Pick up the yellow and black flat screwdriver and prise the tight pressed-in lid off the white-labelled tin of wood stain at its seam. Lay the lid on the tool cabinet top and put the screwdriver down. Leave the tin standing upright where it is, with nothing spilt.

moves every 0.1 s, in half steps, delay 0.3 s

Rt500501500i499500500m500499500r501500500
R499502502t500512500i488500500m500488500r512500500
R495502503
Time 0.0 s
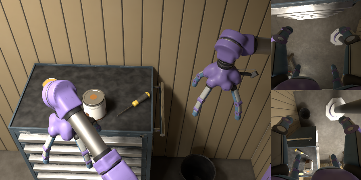C546 R577719450500600500422500437195t500390679i609500679m500609679r391500679 L442734408500600500578500563196t500610679i610500679m500390679r390500679

R495502503t500510499i489500499m500489499r511500499
Rt500506499i490500499m500490499r510500499
Rt500505500i489500500m500489500r511500500
R500500500t500505500i488500500m500488500r512500500
Rt500507500i487500500m500487500r513500500
Rt500508500i488500500m500488500r512500500
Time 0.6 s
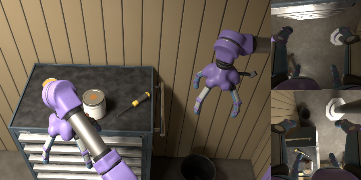C546 R576719451500600500422500437169t500405679i593500679m500593679r407500679 L442734408500600500578500563196t500610679i610500679m500390679r390500679

Rt500509500i488500500m500488500r512500500
Rt500509500i488500500m500488500r512500500
Rt500509500i488500500m500488500r512500500
Rt500510500i488500500m500488500r512500500
Rt500510500i488500500m500488500r512500500
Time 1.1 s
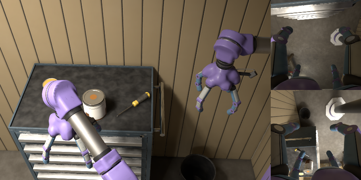C546 R576719451500600500422500437139t500416679i575500679m500575679r425500679 L442734408500600500578500563196t500610679i610500679m500390679r390500679

Rt500511500i488500500m500488500r512500500
Rt500512500i495500500m500495500r505500500
Rt500512500i496500500m500496500r504500500
Rt500512500i498500500m500498500r502500500
Rt500504499i489500498m500489498r511500498
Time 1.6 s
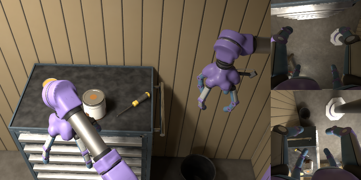C546 R576719451500600500422500437105t500432679i557500679m500557679r443500679 L442734408500600500578500563196t500610679i610500679m500390679r390500679

R498500499t500504500i499500500m500499500r501500500
R497502497497496500500t500508498i489500497m500489497r511500497
R493504496495492503500t500502501i504500501m500504501r496500501
R488506493492490506500t500499501
R483508489491486505500
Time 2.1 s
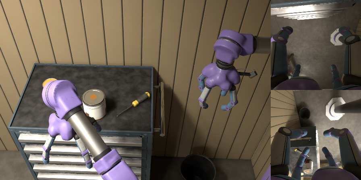C546 R576719451500600500422500437083t500446678i548500678m500548678r452500678 L442734408500600500578500563196t500610679i610500679m500390679r390500679

R482510485488482505500
R476510482485480508500
R471512481481478513500
R467510477481476516500
R464510475479474519500
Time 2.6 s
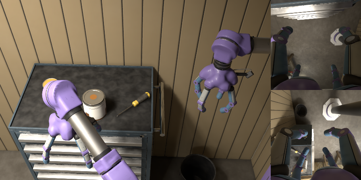C546 R573721447497600492430492429084t500448679i552500679m500552679r448500679 L442734408500600500578500563196t500610679i610500679m500390679r390500679

R461510472478474520500
R456506471477472525500
R453502469474474528500
R449500470473474532500
R445496472472476536500
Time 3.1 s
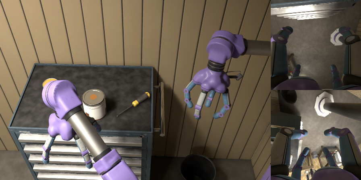C546 R564724440487595471451469419084t500448679i552500679m500552679r448500679 L442734408500600500578500563196t500610679i610500679m500390679r390500679

R441490474472480539500
R440486478472482542500
R436480486474486546500
R433478493474492549500
R431476505475498552500
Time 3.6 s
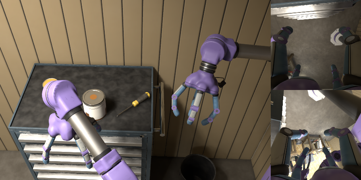C546 R550723431471578445484439423084t500448679i552500679m500552679r448500679 L442734408500600500578500563196t500610679i610500679m500390679r390500679

R430472515477506552500
R430472527480514551500
R428474542485520552500
R431480554490526549500
R439484561492532543500
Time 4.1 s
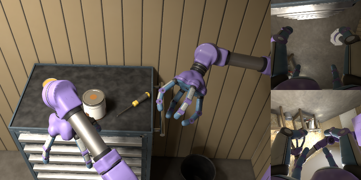C546 R532716429447544427521424439084t500448679i552500679m500552679r448500679 L442734408500600500578500563196t500610679i610500679m500390679r390500679

R443490565496536539500
R446496570501538533500
R452500572505540528500
R461504572508540522500
R468510570510540516500
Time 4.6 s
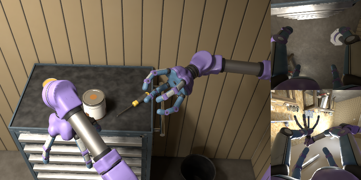C546 R515709443421509440539431439084t500448679i552500679m500552679r448500679 L442734408500600500578500563196t500610679i610500679m500390679r390500679

R472514571511540512500
R476518569512540507500
R483522567512538505500
R488526563512538502500
R494532563511538496500
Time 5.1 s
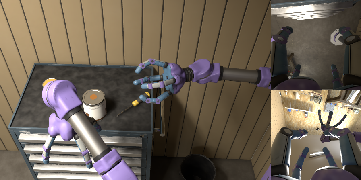C546 R504710463405495471527443422084t500448679i552500679m500552679r448500679 L442734408500600500578500563196t500610679i610500679m500390679r390500679

R499536560511534493500
R505538556511532491500
R507540553510530488500
R510542547509528486500
R512544542509526486500
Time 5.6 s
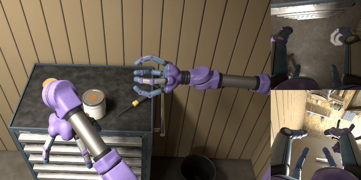C546 R501717482400496502500452412084t500448679i552500679m500552679r448500679 L442734408500600500578500563196t500610679i610500679m500390679r390500679

R513544537507524485500
R514542533506522484500
R517540530506518484500
R518538525506516484500
R516536521504514485500
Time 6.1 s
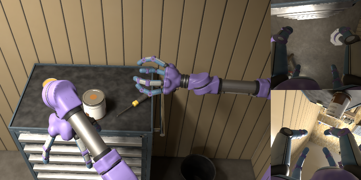C546 R504729495404506527473462412084t500448679i552500679m500552679r448500679 L442734408500600500578500563196t500610679i610500679m500390679r390500679

R514532517503512487500
R514528514503510487500
R514524512502508488500
R511520509502506491500
R508514506501504493500
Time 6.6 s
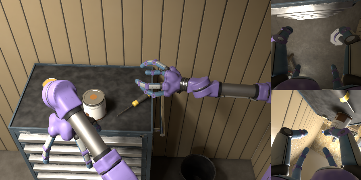C546 R509740502410517541456471415084t500448679i552500679m500552679r448500679 L442734408500600500578500563196t500610679i610500679m500390679r390500679

R505510504501504496500
hold
R502502501
hold
hold
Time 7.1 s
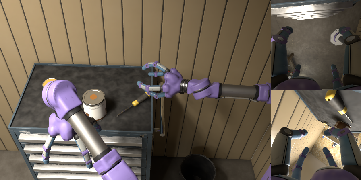C546 R511745505414523546450476417084t500448679i552500679m500552679r448500679 L442734408500600500578500563196t500610679i610500679m500390679r390500679

R500500500500500497500
R501502498501502496500
R501504498501504493500
R501510498502506486500
R500514497501508480500
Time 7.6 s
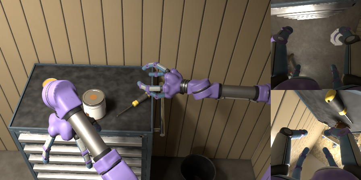C546 R511745505414523546449476417084t500448679i552500679m500552679r448500679 L442734408500600500578500563196t500610679i610500679m500390679r390500679

R496516499501506474500
R494516500500504472500
R492516504500500469500
R491516505499498467500
R488514505496496468500
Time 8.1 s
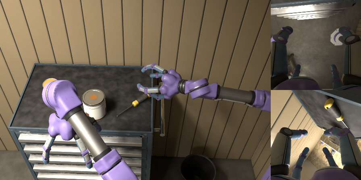C546 R512748505421535550442486420084t500448679i552500679m500552679r448500679 L442734408500600500578500563196t500610679i610500679m500390679r390500679

R486514507496494468500
R488514508497490466500
R487514510497490466500
R487512510496490468500
R486512507496488468500
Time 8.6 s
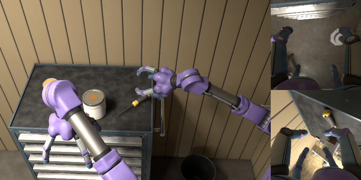C546 R509753506433557547444502417084t500448679i552500679m500552679r448500679 L442734408500600500578500563196t500610679i610500679m500390679r390500679

R488514508496486468500
R488516508494486466500
R489518507494488466500
R491520505495488469500
R492524504495486469500
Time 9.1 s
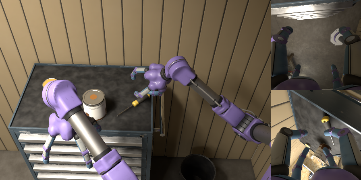C546 R506758507448577537457514411084t500448679i552500679m500552679r448500679 L442734408500600500578500563196t500610679i610500679m500390679r390500679

R493524502493486468500
R493524499493486468500
R493522499493486468500
R496520499495486469500
R497516497495488472500
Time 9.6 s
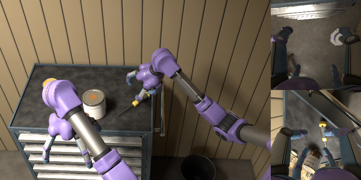C546 R505764508468591527475519405084t500448679i552500679m500552679r448500679 L442734408500600500578500563196t500610679i610500679m500390679r390500679

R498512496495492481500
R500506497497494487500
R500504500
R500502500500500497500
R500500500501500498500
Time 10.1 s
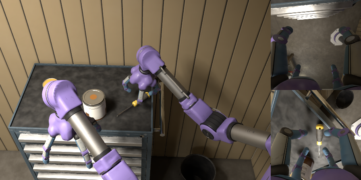C546 R504769507489598519492518402084t500448679i552500679m500552679r448500679 L442734408500600500578500563196t500610679i610500679m500390679r390500679

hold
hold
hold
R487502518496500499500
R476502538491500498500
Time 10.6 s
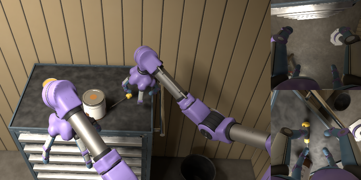C546 R504769507492598518494518402084t500448679i552500679m500552679r448500679 L442734408500600500578500563196t500610679i610500679m500390679r390500679

R473502548488500498500
R473502548490500499500
R471500546491500498500
R474500541493498499500
R479500534494498500500
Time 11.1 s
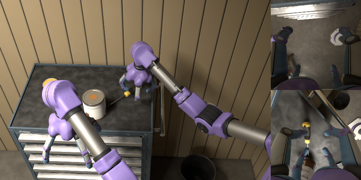C546 R500770513494599512495512401084t500448679i552500679m500552679r448500679 L442734408500600500578500563196t500610679i610500679m500390679r390500679

R489500522
R494500510
hold
hold
R499500502500500500500
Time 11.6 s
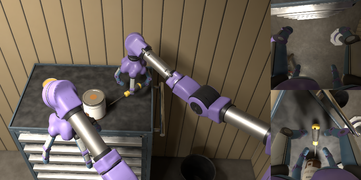C546 R495770522496600504496504400084t500448679i552500679m500552679r448500679 L442734408500600500578500563196t500610679i610500679m500390679r390500679

hold
hold
R500518500500504500500t500504500i496500500m500496500r504500500
R502538501500508500500t500505500i495500500m500495500r505500500
R502548501t500505500i495500500m500495500r505500500
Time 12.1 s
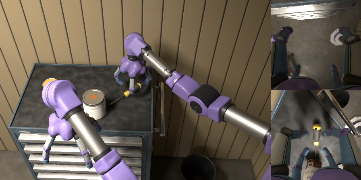C546 R494771523495600505495505400084t500448679i552500679m500552679r448500679 L442734408500600500578500563196t500610679i610500679m500390679r390500679

R502546501t500504499i495500499m500495499r505500499
R500540500t500510497i487500496m500487496r513500496
R499528502t500503499i496500499m500496499r504500499
R499514502t500498501i503500501m500503501r497500501
R500504500
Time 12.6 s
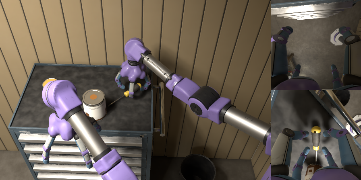C546 R495780523496600505492504400073t500453679i546500679m500546679r454500679 L442734408500600500578500563196t500610679i610500679m500390679r390500679

R500504500i507500502m500506502
Ri506500502m500506502
Ri507500502m500506502
Ri507500503m500507503
Rt500505500i500500502m500500502r504500500
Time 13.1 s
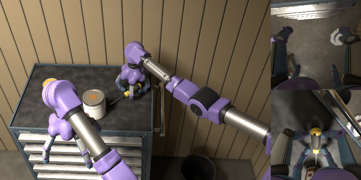C546 R494783523495600505492505400068t500455679i542500677m500542677r455500678 L442734408500600500578500563196t500610679i610500679m500390679r390500679

Ri498500501m500498501
Rt500505500i496500500m500496500r504500500
Rt500505500i495500500m500495500r504500500
Rt500505500m500495500r504500500
Rt500505500i496500500m500496500r504500500
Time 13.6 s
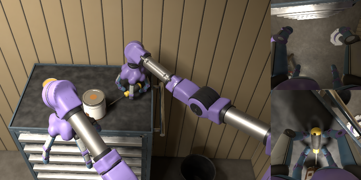C546 R494782523496600505492505400065t500458679i544500679m500543679r457500678 L442734408500600500578500563196t500610679i610500679m500390679r390500679

Rt500505500i496500500m500496500r504500500
Rt500505500i496500500m500496500r504500500
Rt500501500i496500500m500496500r504500500
Rt500499499i501500500m500496500r504500500
Rm500496500r504500500
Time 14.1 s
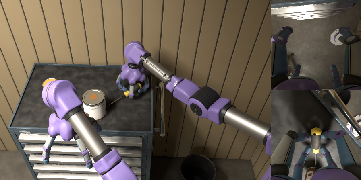C546 R494783523496600505492504400052t500466679i538500678m500538678r462500678 L442734408500600500578500563196t500610679i610500679m500390679r390500679

Rt500499500m500496500r504500500
Rm500496501r504500501
Rt500499500m500501500r504500500
Rt500501500m499500500r501500500
Rt500510496i487500495m499487494r513500493
Rt500519491i475500488m500474486r526500485
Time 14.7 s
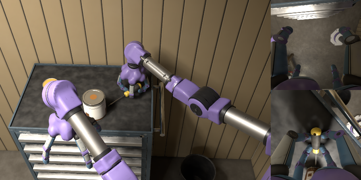C546 R494783523496600505492504400047t500465679i538500678m501531679r469500679 L442734408500600500578500563196t500610679i610500679m500390679r390500679

Rt500523488i467500483m500466480r534501479
Ri471498485m497470482r529504482
Ri474495487m493474486r524508486
Ri477491487m490476487r521511487
Ri477490487m489476487r521512488
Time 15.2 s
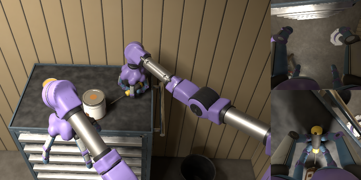C546 R494784523495600505492504400031t500472676i530505675m506523674r479494674 L442734408500600500578500563196t500610679i610500679m500390679r390500679

Ri476489487
R500498500m488476486r521513487
R500488503500500500500i476488487r522514487 L500500506505498497500
R499472507500500503500 L500500513511496493500
R498448512499500507500i477486486m487476486r522516487 L499502520517494489500
R496430515498498509500 L498502527526492485500
R499416517501494508500t501518490i477484487m485476486r522517486 L496502533530490483500
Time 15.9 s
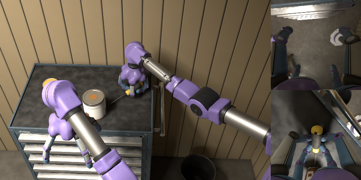C546 R494783524495600505492504400031t500473676i529505675m506523674r479494674 L442734408501600502578498563196t500610679i610500679m500390679r390500679

R498410512501490508500 L495502537531488482500
R492418501501490508500i477483486m484475485r523518485 L495502540532488480500
R481428492500490506500 L494504542534488481500
R480450486502492504500t501518489i477482486m483475485r523520485 L491506542534488481500
R485468487500494503500 L492504543534488481500
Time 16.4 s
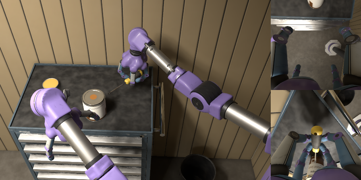C546 R493764527487599504496504400031t500473676i529504675m506523674r479494675 L442735417513596524570474566196t500610679i610500679m500390679r390500679

R492488494t501518490i477480486m482475485r523521485 L494506545533488483500
R494494498 L491506545533488483500
Rt501518489i477479485m481475484r523522484 L491506545534488481500
R500498500t501518489m480475484 L493506546534488481500
Rt501518490 L493508546533488483500
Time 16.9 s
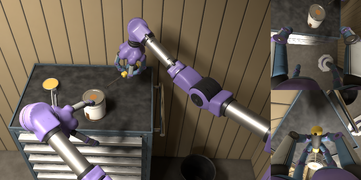C546 R489752525483599504502505400031t500473676i529504675m506524675r479495675 L440735429524582552556444561196t500610679i610500679m500390679r390500679

Rt501518490m479475484r523522485 L493506546534486484500
Rt501518490 L493508546533484483500
Rt501518490i477479486m478475484 L493506546533484483500
Rt501518490 L494506547533484483500
Rt502518490i478479486m478475484 L495506546533484483500
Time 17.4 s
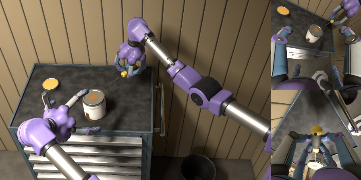C546 R489751525483599504502505400031t500473676i529504675m506524675r479495675 L438736443528558576540421546196t500610679i610500679m500390679r390500679

Rt502518490 L498506546533484483500
Rt502518490 L498506546531482482500
Rt502518490 L500506547530480483500
Rt502518490 L503504547530480483500
Rt502518490 L505502544527480483500
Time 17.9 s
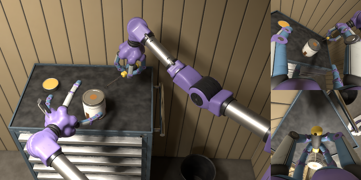C546 R489751525484599504502505400031t500473676i529504675m505524675r479495675 L436736455523530593521405525196t500610679i610500679m500390679r390500679

Rt502518490 L505502538524480484500
Rt502518490i477479486 L504502529519484487500
Rt502518490 L502502520512488492500
Rt502518490 L502502510507494495500
Rt502518490 L503500505
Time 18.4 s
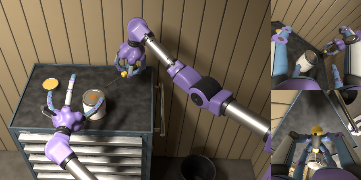C546 R489751525484599504502505400031t500473676i529504675m505524675r479495675 L436735467508503600504400503196t500610679i610500679m500390679r390500679

Rt502518490
Rt502518490 L500500500
Rt502518489
Rt502518489
R498502499t502518489 L502500501
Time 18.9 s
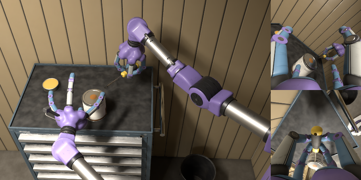C546 R489751525483599504502505400031t500473676i529504675m505524675r479495675 L436735470503497600500400497196t500610679i610500679m500390679r390500679

R498510493499500502500t502518489 L505500504
R495518488497502503500t502518489 L508498509
R493520489497502503500t502518489 L511498512
R492516491497502503500t502518489 L512498510
R492508491t502518489i477479485 L512500510
R494504492t502518489 L511500512
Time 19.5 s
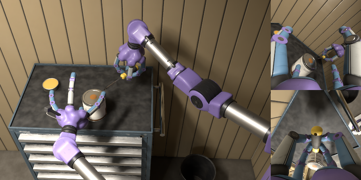C546 R488754523482598503501504400031t500473675i529504675m505524675r479495675 L437735471503497600500400497196t500610679i610500679m500390679r390500679

R494502495499500502500t502518489
R494502495t502518490
R494504495497500503500t502519490
R492506494496500505500t502519490
R494508495495500506500t502519489 Lm497501501
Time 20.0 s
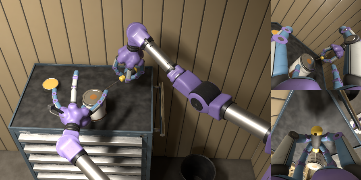C546 R487756521481598502500502400031t500473675i529504675m505524675r479495675 L439735474503497600500400497196t500610679i610500679m501390679r390500679

R494508495495498506500t502519489
R494508495495498506500t502519489 Lm496502501
R492508494495500506500t502519489 Lm495502500
R492508494495500506500t502519489
R492508494495500506500t502519489 L506500502504500498500m494502500
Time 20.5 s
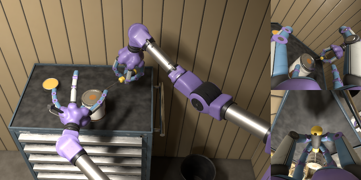C546 R486758521477597499501499400031t500473676i529504675m505523675r479495675 L439735473503498600501400498196t500610679i610500679m502389679r390500679

R492506494495500506500t502519489i476479485 Lm494503501
R492506494495498506500t502519489 L506500502m494503501
R491506492495498506500t502519489 Lm493503502
R495508496496500505500t502519489
R500508500496500505500t502519489
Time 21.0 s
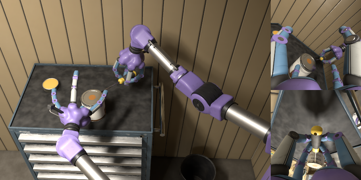C546 R486760520473596495500495400031t500473676i529504675m505523675r479495675 L439735473503498600502400498196t500610679i610500679m502389678r390500679

R498508499496500505500t502519489 Lm498503501
Rt503519489r523522485
Rt503519489 Lm499503501
Rt503519489r522522485
R498500499t503519489 Lm500503501
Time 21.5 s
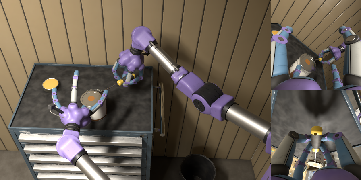C546 R484762519469595491501491400031t500473676i529504675m505523675r479495675 L439735474503497600501400497196t500610679i610500679m498390679r390500679

R502500501t503519489 L500498497
R511492509503500497500t503519489 L491498482
R521486518506500492500t503519489 L483496462m500502500
R526488519509504489500t503519489 L484486442m501499499
R526500516507510488500t503519489 L491472430m502498499
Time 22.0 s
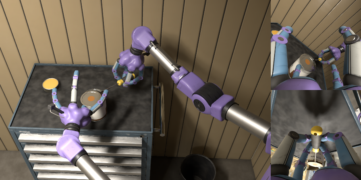C546 R485762519469595491501491400031t500473676i529504675m505524675r479495675 L439735473503497600500400497196t500610679i610500679m498392680r390500679

R522524508505518488500t503519489 L494462417m501497499
R517546499500526487500t503519489 L495454407
R515556494500530487500t503519489 L494450401m500499500
R515554494502530488500t503519489 L496450402
R512552495501526490500t503520488 L499458421
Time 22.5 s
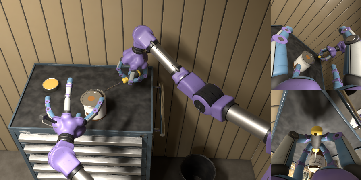C546 R491764523478598499491497400031t500473676i529504675m505524675r479495675 L436728455502497600500400497196t500610679i610500679m500391679r390500679

R509550495499520492500t503520488 L499470445
R507546498500512494500t503520489 L499484470
R503540500t503519489
R500530500500502500500t503519489
R500522500t503519489
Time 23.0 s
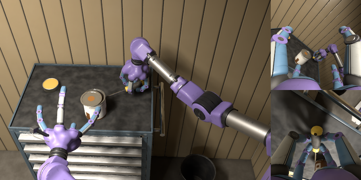C546 R495778522488599503467499405031t500473675i529504675m505524675r479495675 L436718434502497600500400497196t500610679i610500679m500390679r390500679

R500510500t503519489
Rt503519489
Rt503519489
Rt503519489
R500506500t502516491i480484489m483478487r520517488
R500504500t501506497i492496497m493492496r508507496
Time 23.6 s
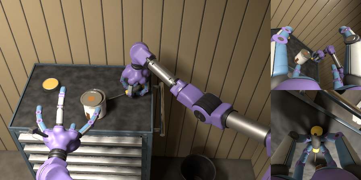C546 R495783522488599504466499406031t500473676i529504675m505524675r479495675 L436718434503496600500400496196t500610679i610500679m500390679r390500679

Rt500499500i501500500m500501500r499500500
R500502500t500497500i503500500m500503500r497501500
R498500499t500495500i505499500m500505500r496502500
Rt500482502i520496503m497522503r476504502
R500494500t500477502i527495504m496524503r469505502
R501476498t500485502i529494504m496518503r474505502
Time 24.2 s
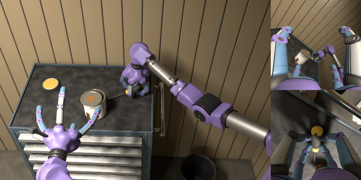C546 R495783522488599504466499406036t500470676i530506674m506526675r476493675 L436718434503496600500400496196t500610679i610500679m500390679r390500679

R498458499t500495501i525495503r490503501
R488440490502502501500i505499502m498503501r500501501
R471430478502504501500i492501501
R456426465500506503500i488502500
R445422456502506504500m500501500
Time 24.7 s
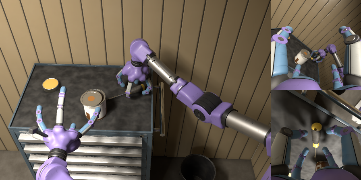C546 R495777522488599504466500406081t500449679i563498679m501549679r447500678 L436718434503496600500400496196t500610679i610500679m500390679r390500679

R442422454502506504500
R441422455502508504500i498500500
R436430452502508504500
R431442445502508504500
R422464440502508504500 L498500499
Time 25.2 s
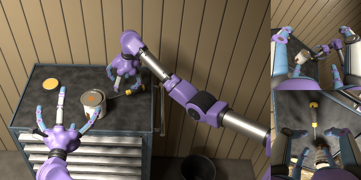C546 R481756511484599507460500408082t500449679i552500679m500550679r449500679 L436718434503496600500400496196t500610679i610500679m500390679r390500679

R418482436503508505500
R415494434503508505500
R418496436503506505500
R435496450502504504500
R453498466502504504500
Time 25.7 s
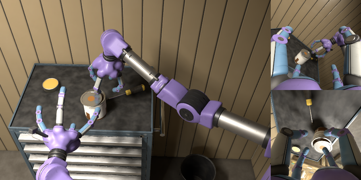C546 R461745495481598510453500412082t500449679i551500679m500551679r449500679 L436718434503496600500400496196t500610679i610500679m500390679r390500679

R474498484
R488500493
hold
hold
Rt500486500i492500500m500510500r489500500
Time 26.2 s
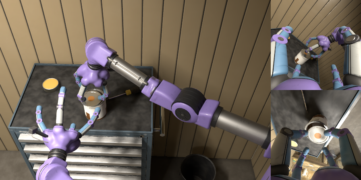C546 R448745485479597512450500414082t500449679i551500679m500551679r449500679 L436718434503496600500400496196t500610679i610500679m500390679r390500679

Rt500479501i494500502m500513502r485500502
Rt500479501i491500500m500513502r485500502
Rt500486500i486500496m500513501r485500501
Ri486500495m500510499r485500500
Ri486500495m500509499r485500500
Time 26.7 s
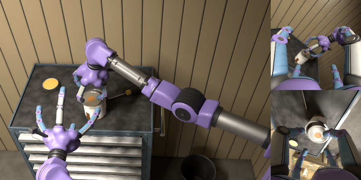C546 R448745485479597512450500414108t500433680i545500680m500560680r438500680 L436718434503496600500400496196t500610679i610500679m500390679r390500679

Ri487500494m500508498r485500499
Ri487500494m500506499r485500499
Ri487500493r487500498
Ri488500493r490500499
Ri488500492r494500499
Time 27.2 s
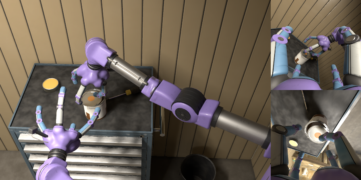C546 R448745485479597512450500413132t500423679i525500673m500575679r416500680 L436718434503496600500400496196t500610679i610500679m500390679r390500679

Ri489500492
R500502500i495500497
R500514503i496500497
R500528506i496500496
R501534508
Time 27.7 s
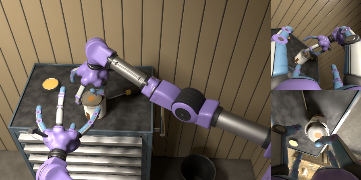C546 R448745485479597512450500414135t500423679i507500661m500577679r404500679 L436718434503496600500400496196t500610679i610500679m500390679r390500679

R500530506500498500500i496500496
R500526503i496500496
R499524502i496500496
R499520502i496500496
R500516500i496500496
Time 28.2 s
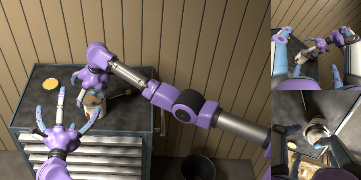C546 R448752486479597512451500413135t500423679i501500657m500577679r403500679 L436718434503496600500400496196t500610679i610500679m500390679r390500679

Ri496500496
R500504500i496500496
Ri496500496
Ri496500496
Rt500510500i497500496m500494500
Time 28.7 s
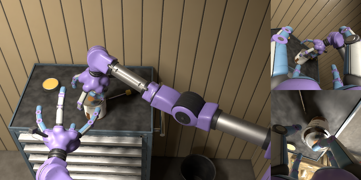C546 R448756487479597512451500413135t500423679i495500651m500577679r403500679 L436718434503496600500400496196t500610679i610500679m500390679r390500679

Rt500509500i497500496
Rt500508500i497500496m500494500
Rt500507500i497500496m500495500
Rt500507500i497500496m500495500
Rt500507500i497500496m500496500
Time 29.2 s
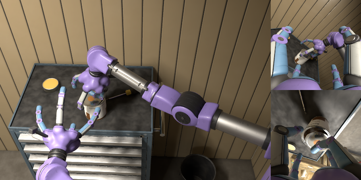C546 R448756487479597512451500413122t500431679i490500645m500572679r403500679 L436718434503496600500400496196t500610679i610500679m500390679r390500679

Ri497500496m500496501 L500500500
Ri497500495m500496500
Rm500496500
Ri497500495m500496500
Ri497500495m500496500
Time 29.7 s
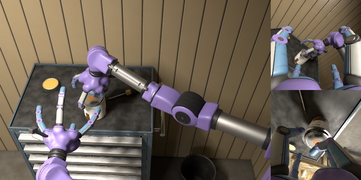C546 R448756487479597512451500413110t500437680i486500639m500566679r403500679 L436718434503496600500400496196t500610679i610500679m500390679r390500679

Rm500496500
Ri498500495m500496500
Ri498500495m500496500
Ri498500495m500496500
R500498500i498500495m500496500
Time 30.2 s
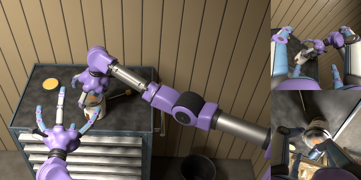C546 R448756487479597512451500413104t500437680i482500632m500561679r403500679 L436718434503496600500400496196t500610679i610500679m500390679r390500679

R500496500i498500495m500496500
R500496500i498500495
R500496500i498500495
R500496500i498500495
R500494500i498500495
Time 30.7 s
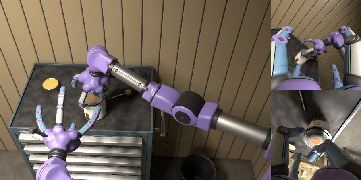C546 R448756487479597512451500413100t500437680i479500624m500557680r403500679 L436718434503496600500400496196t500610679i610500679m500390679r390500679

R500492500i498500496
R500488500i498500496
R500484500i498500497
R500482500i498500497
R500480500
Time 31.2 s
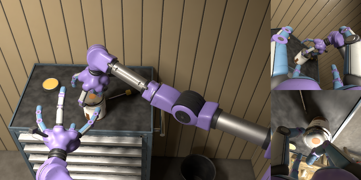C546 R448754486479597512451500413100t500437680i476500617m500557680r403500679 L436718434503496600500400496196t500610679i610500679m500390679r390500679

hold
R500496500
R500500500
hold
R503500500
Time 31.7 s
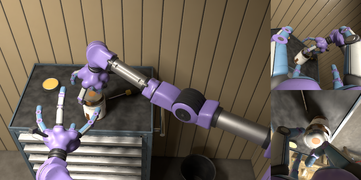C546 R448750486479597512451500413100t500437680i474500614m500557680r403500679 L436718434503496600500400496196t500610679i610500679m500390679r390500679

R514498499
R528498498
R537498497
R546498495
R560496493
R572496492
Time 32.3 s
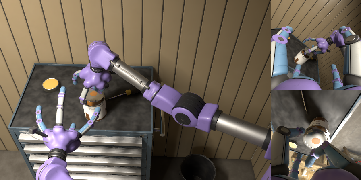C546 R451750486479597512451500413100t500437680i474500614m500557680r403500679 L436718434503496600500400496196t500610679i610500679m500390679r390500679

R585504493498502496500
R594518490495502493500
R590536492494504492500
R580554494492506491500
R552578497490506487500
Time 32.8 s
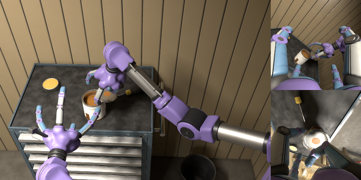C546 R468749485478597513450500413100t500437680i474500614m500557680r403500679 L436718434503496600500400496196t500610679i610500679m500390679r390500679

R524596499490508484500
R506596500489508485500
R500580500492508488500
R502562501495506491500
R500548500495504493500
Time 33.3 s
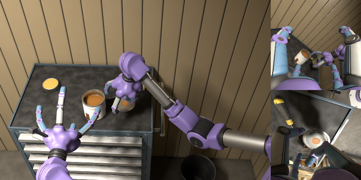C546 R486765483487599508445500416100t500437680i474500614m500557680r403500679 L436718434503496600500400496196t500610679i610500679m500390679r390500679

R500534500
R500524500498502499500
R500514500
hold
hold
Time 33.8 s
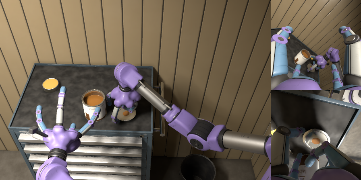C546 R486782483495600503441500419100t500437680i474500614m500557680r403500679 L436718434503496600500400496196t500610679i610500679m500390679r390500679

Rt500490501m500506501
hold
Rt500490500
Rt500491500m500506501
Rt500492499
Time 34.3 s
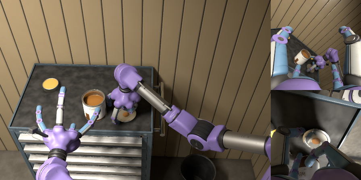C546 R486783483496600503441499419101t500436680i474500614m501557680r403500679 L436718434503496600500400496196t500610679i610500679m500390679r390500679

Rt500496499i500500499
Rt500501499
Rt500503500m499506500
Rm499506501
hold
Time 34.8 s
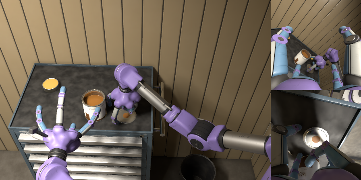C546 R486783483495600502441499419117t500423679i474500613m501559680r403500679 L436718434503496600500400496196t500610679i610500679m500390679r390500679

Rm499506500
hold
R500500497503500500500m500506500
R500480497506500505500m501506500
R501456498509500511500m502506500
R504440498511500515500m501506500
R507436495514500517500t500501500m500505500
R519430487515500520500m499504499
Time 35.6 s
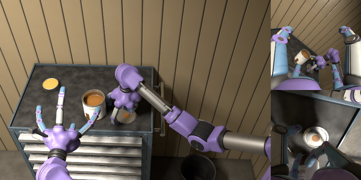C546 R486780483493600505441500419124t500424679i474500613m500568679r403500679 L436718434503496600500400496196t500610679i610500679m500390679r390500679

R529424478516500521500
R539422473518500523500
R541426469516500521500
R528454479510500513500m500501500
R509484492
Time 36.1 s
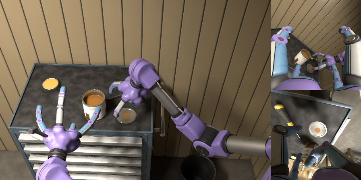C546 R490761480474595519441500419129t500425679i474500613m500574679r403500679 L436718434503496600500400496196t500610679i610500679m500390679r390500679

hold
R499502502t500500499
R504496498500498503500t500498499i513500524m500502500r520500500
R520468485507500511500t500490499i559500559m500510500r512500500
R538440474513500519500t500490500i599500561
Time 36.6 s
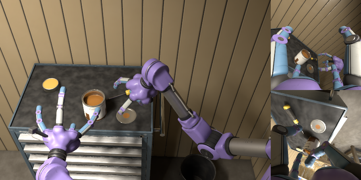C546 R495752477466591525441500420129t500425679i474500613m500574679r403500679 L436718434503496600500400496196t500610679i610500679m500390679r390500679

R536438473515500520500i587500538
R525458482510500513500i557500511
R512480489505500507500i528500500
R504494495
hold
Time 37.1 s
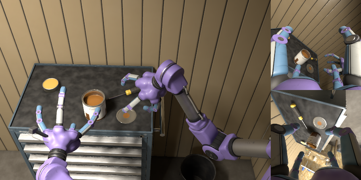C546 R501741472455583533441500419149t500415679i566500680m500584679r416500679 L436718434503496600500400496196t500610679i610500679m500390679r390500679

R499500502
hold
hold
hold
hold
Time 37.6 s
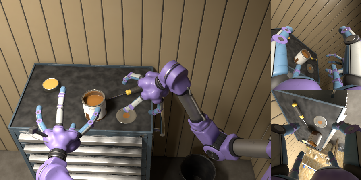C546 R502740471453582534441500419149t500415679i584500679m500584679r416500679 L436718434503496600500400496196t500610679i610500679m500390679r390500679

hold
hold
hold
hold
hold
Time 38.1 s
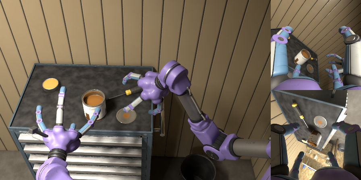C546 R502740471453582534441500419149t500415679i585500679m500584679r416500679 L436718434503496600500400496196t500610679i610500679m500390679r390500679

done
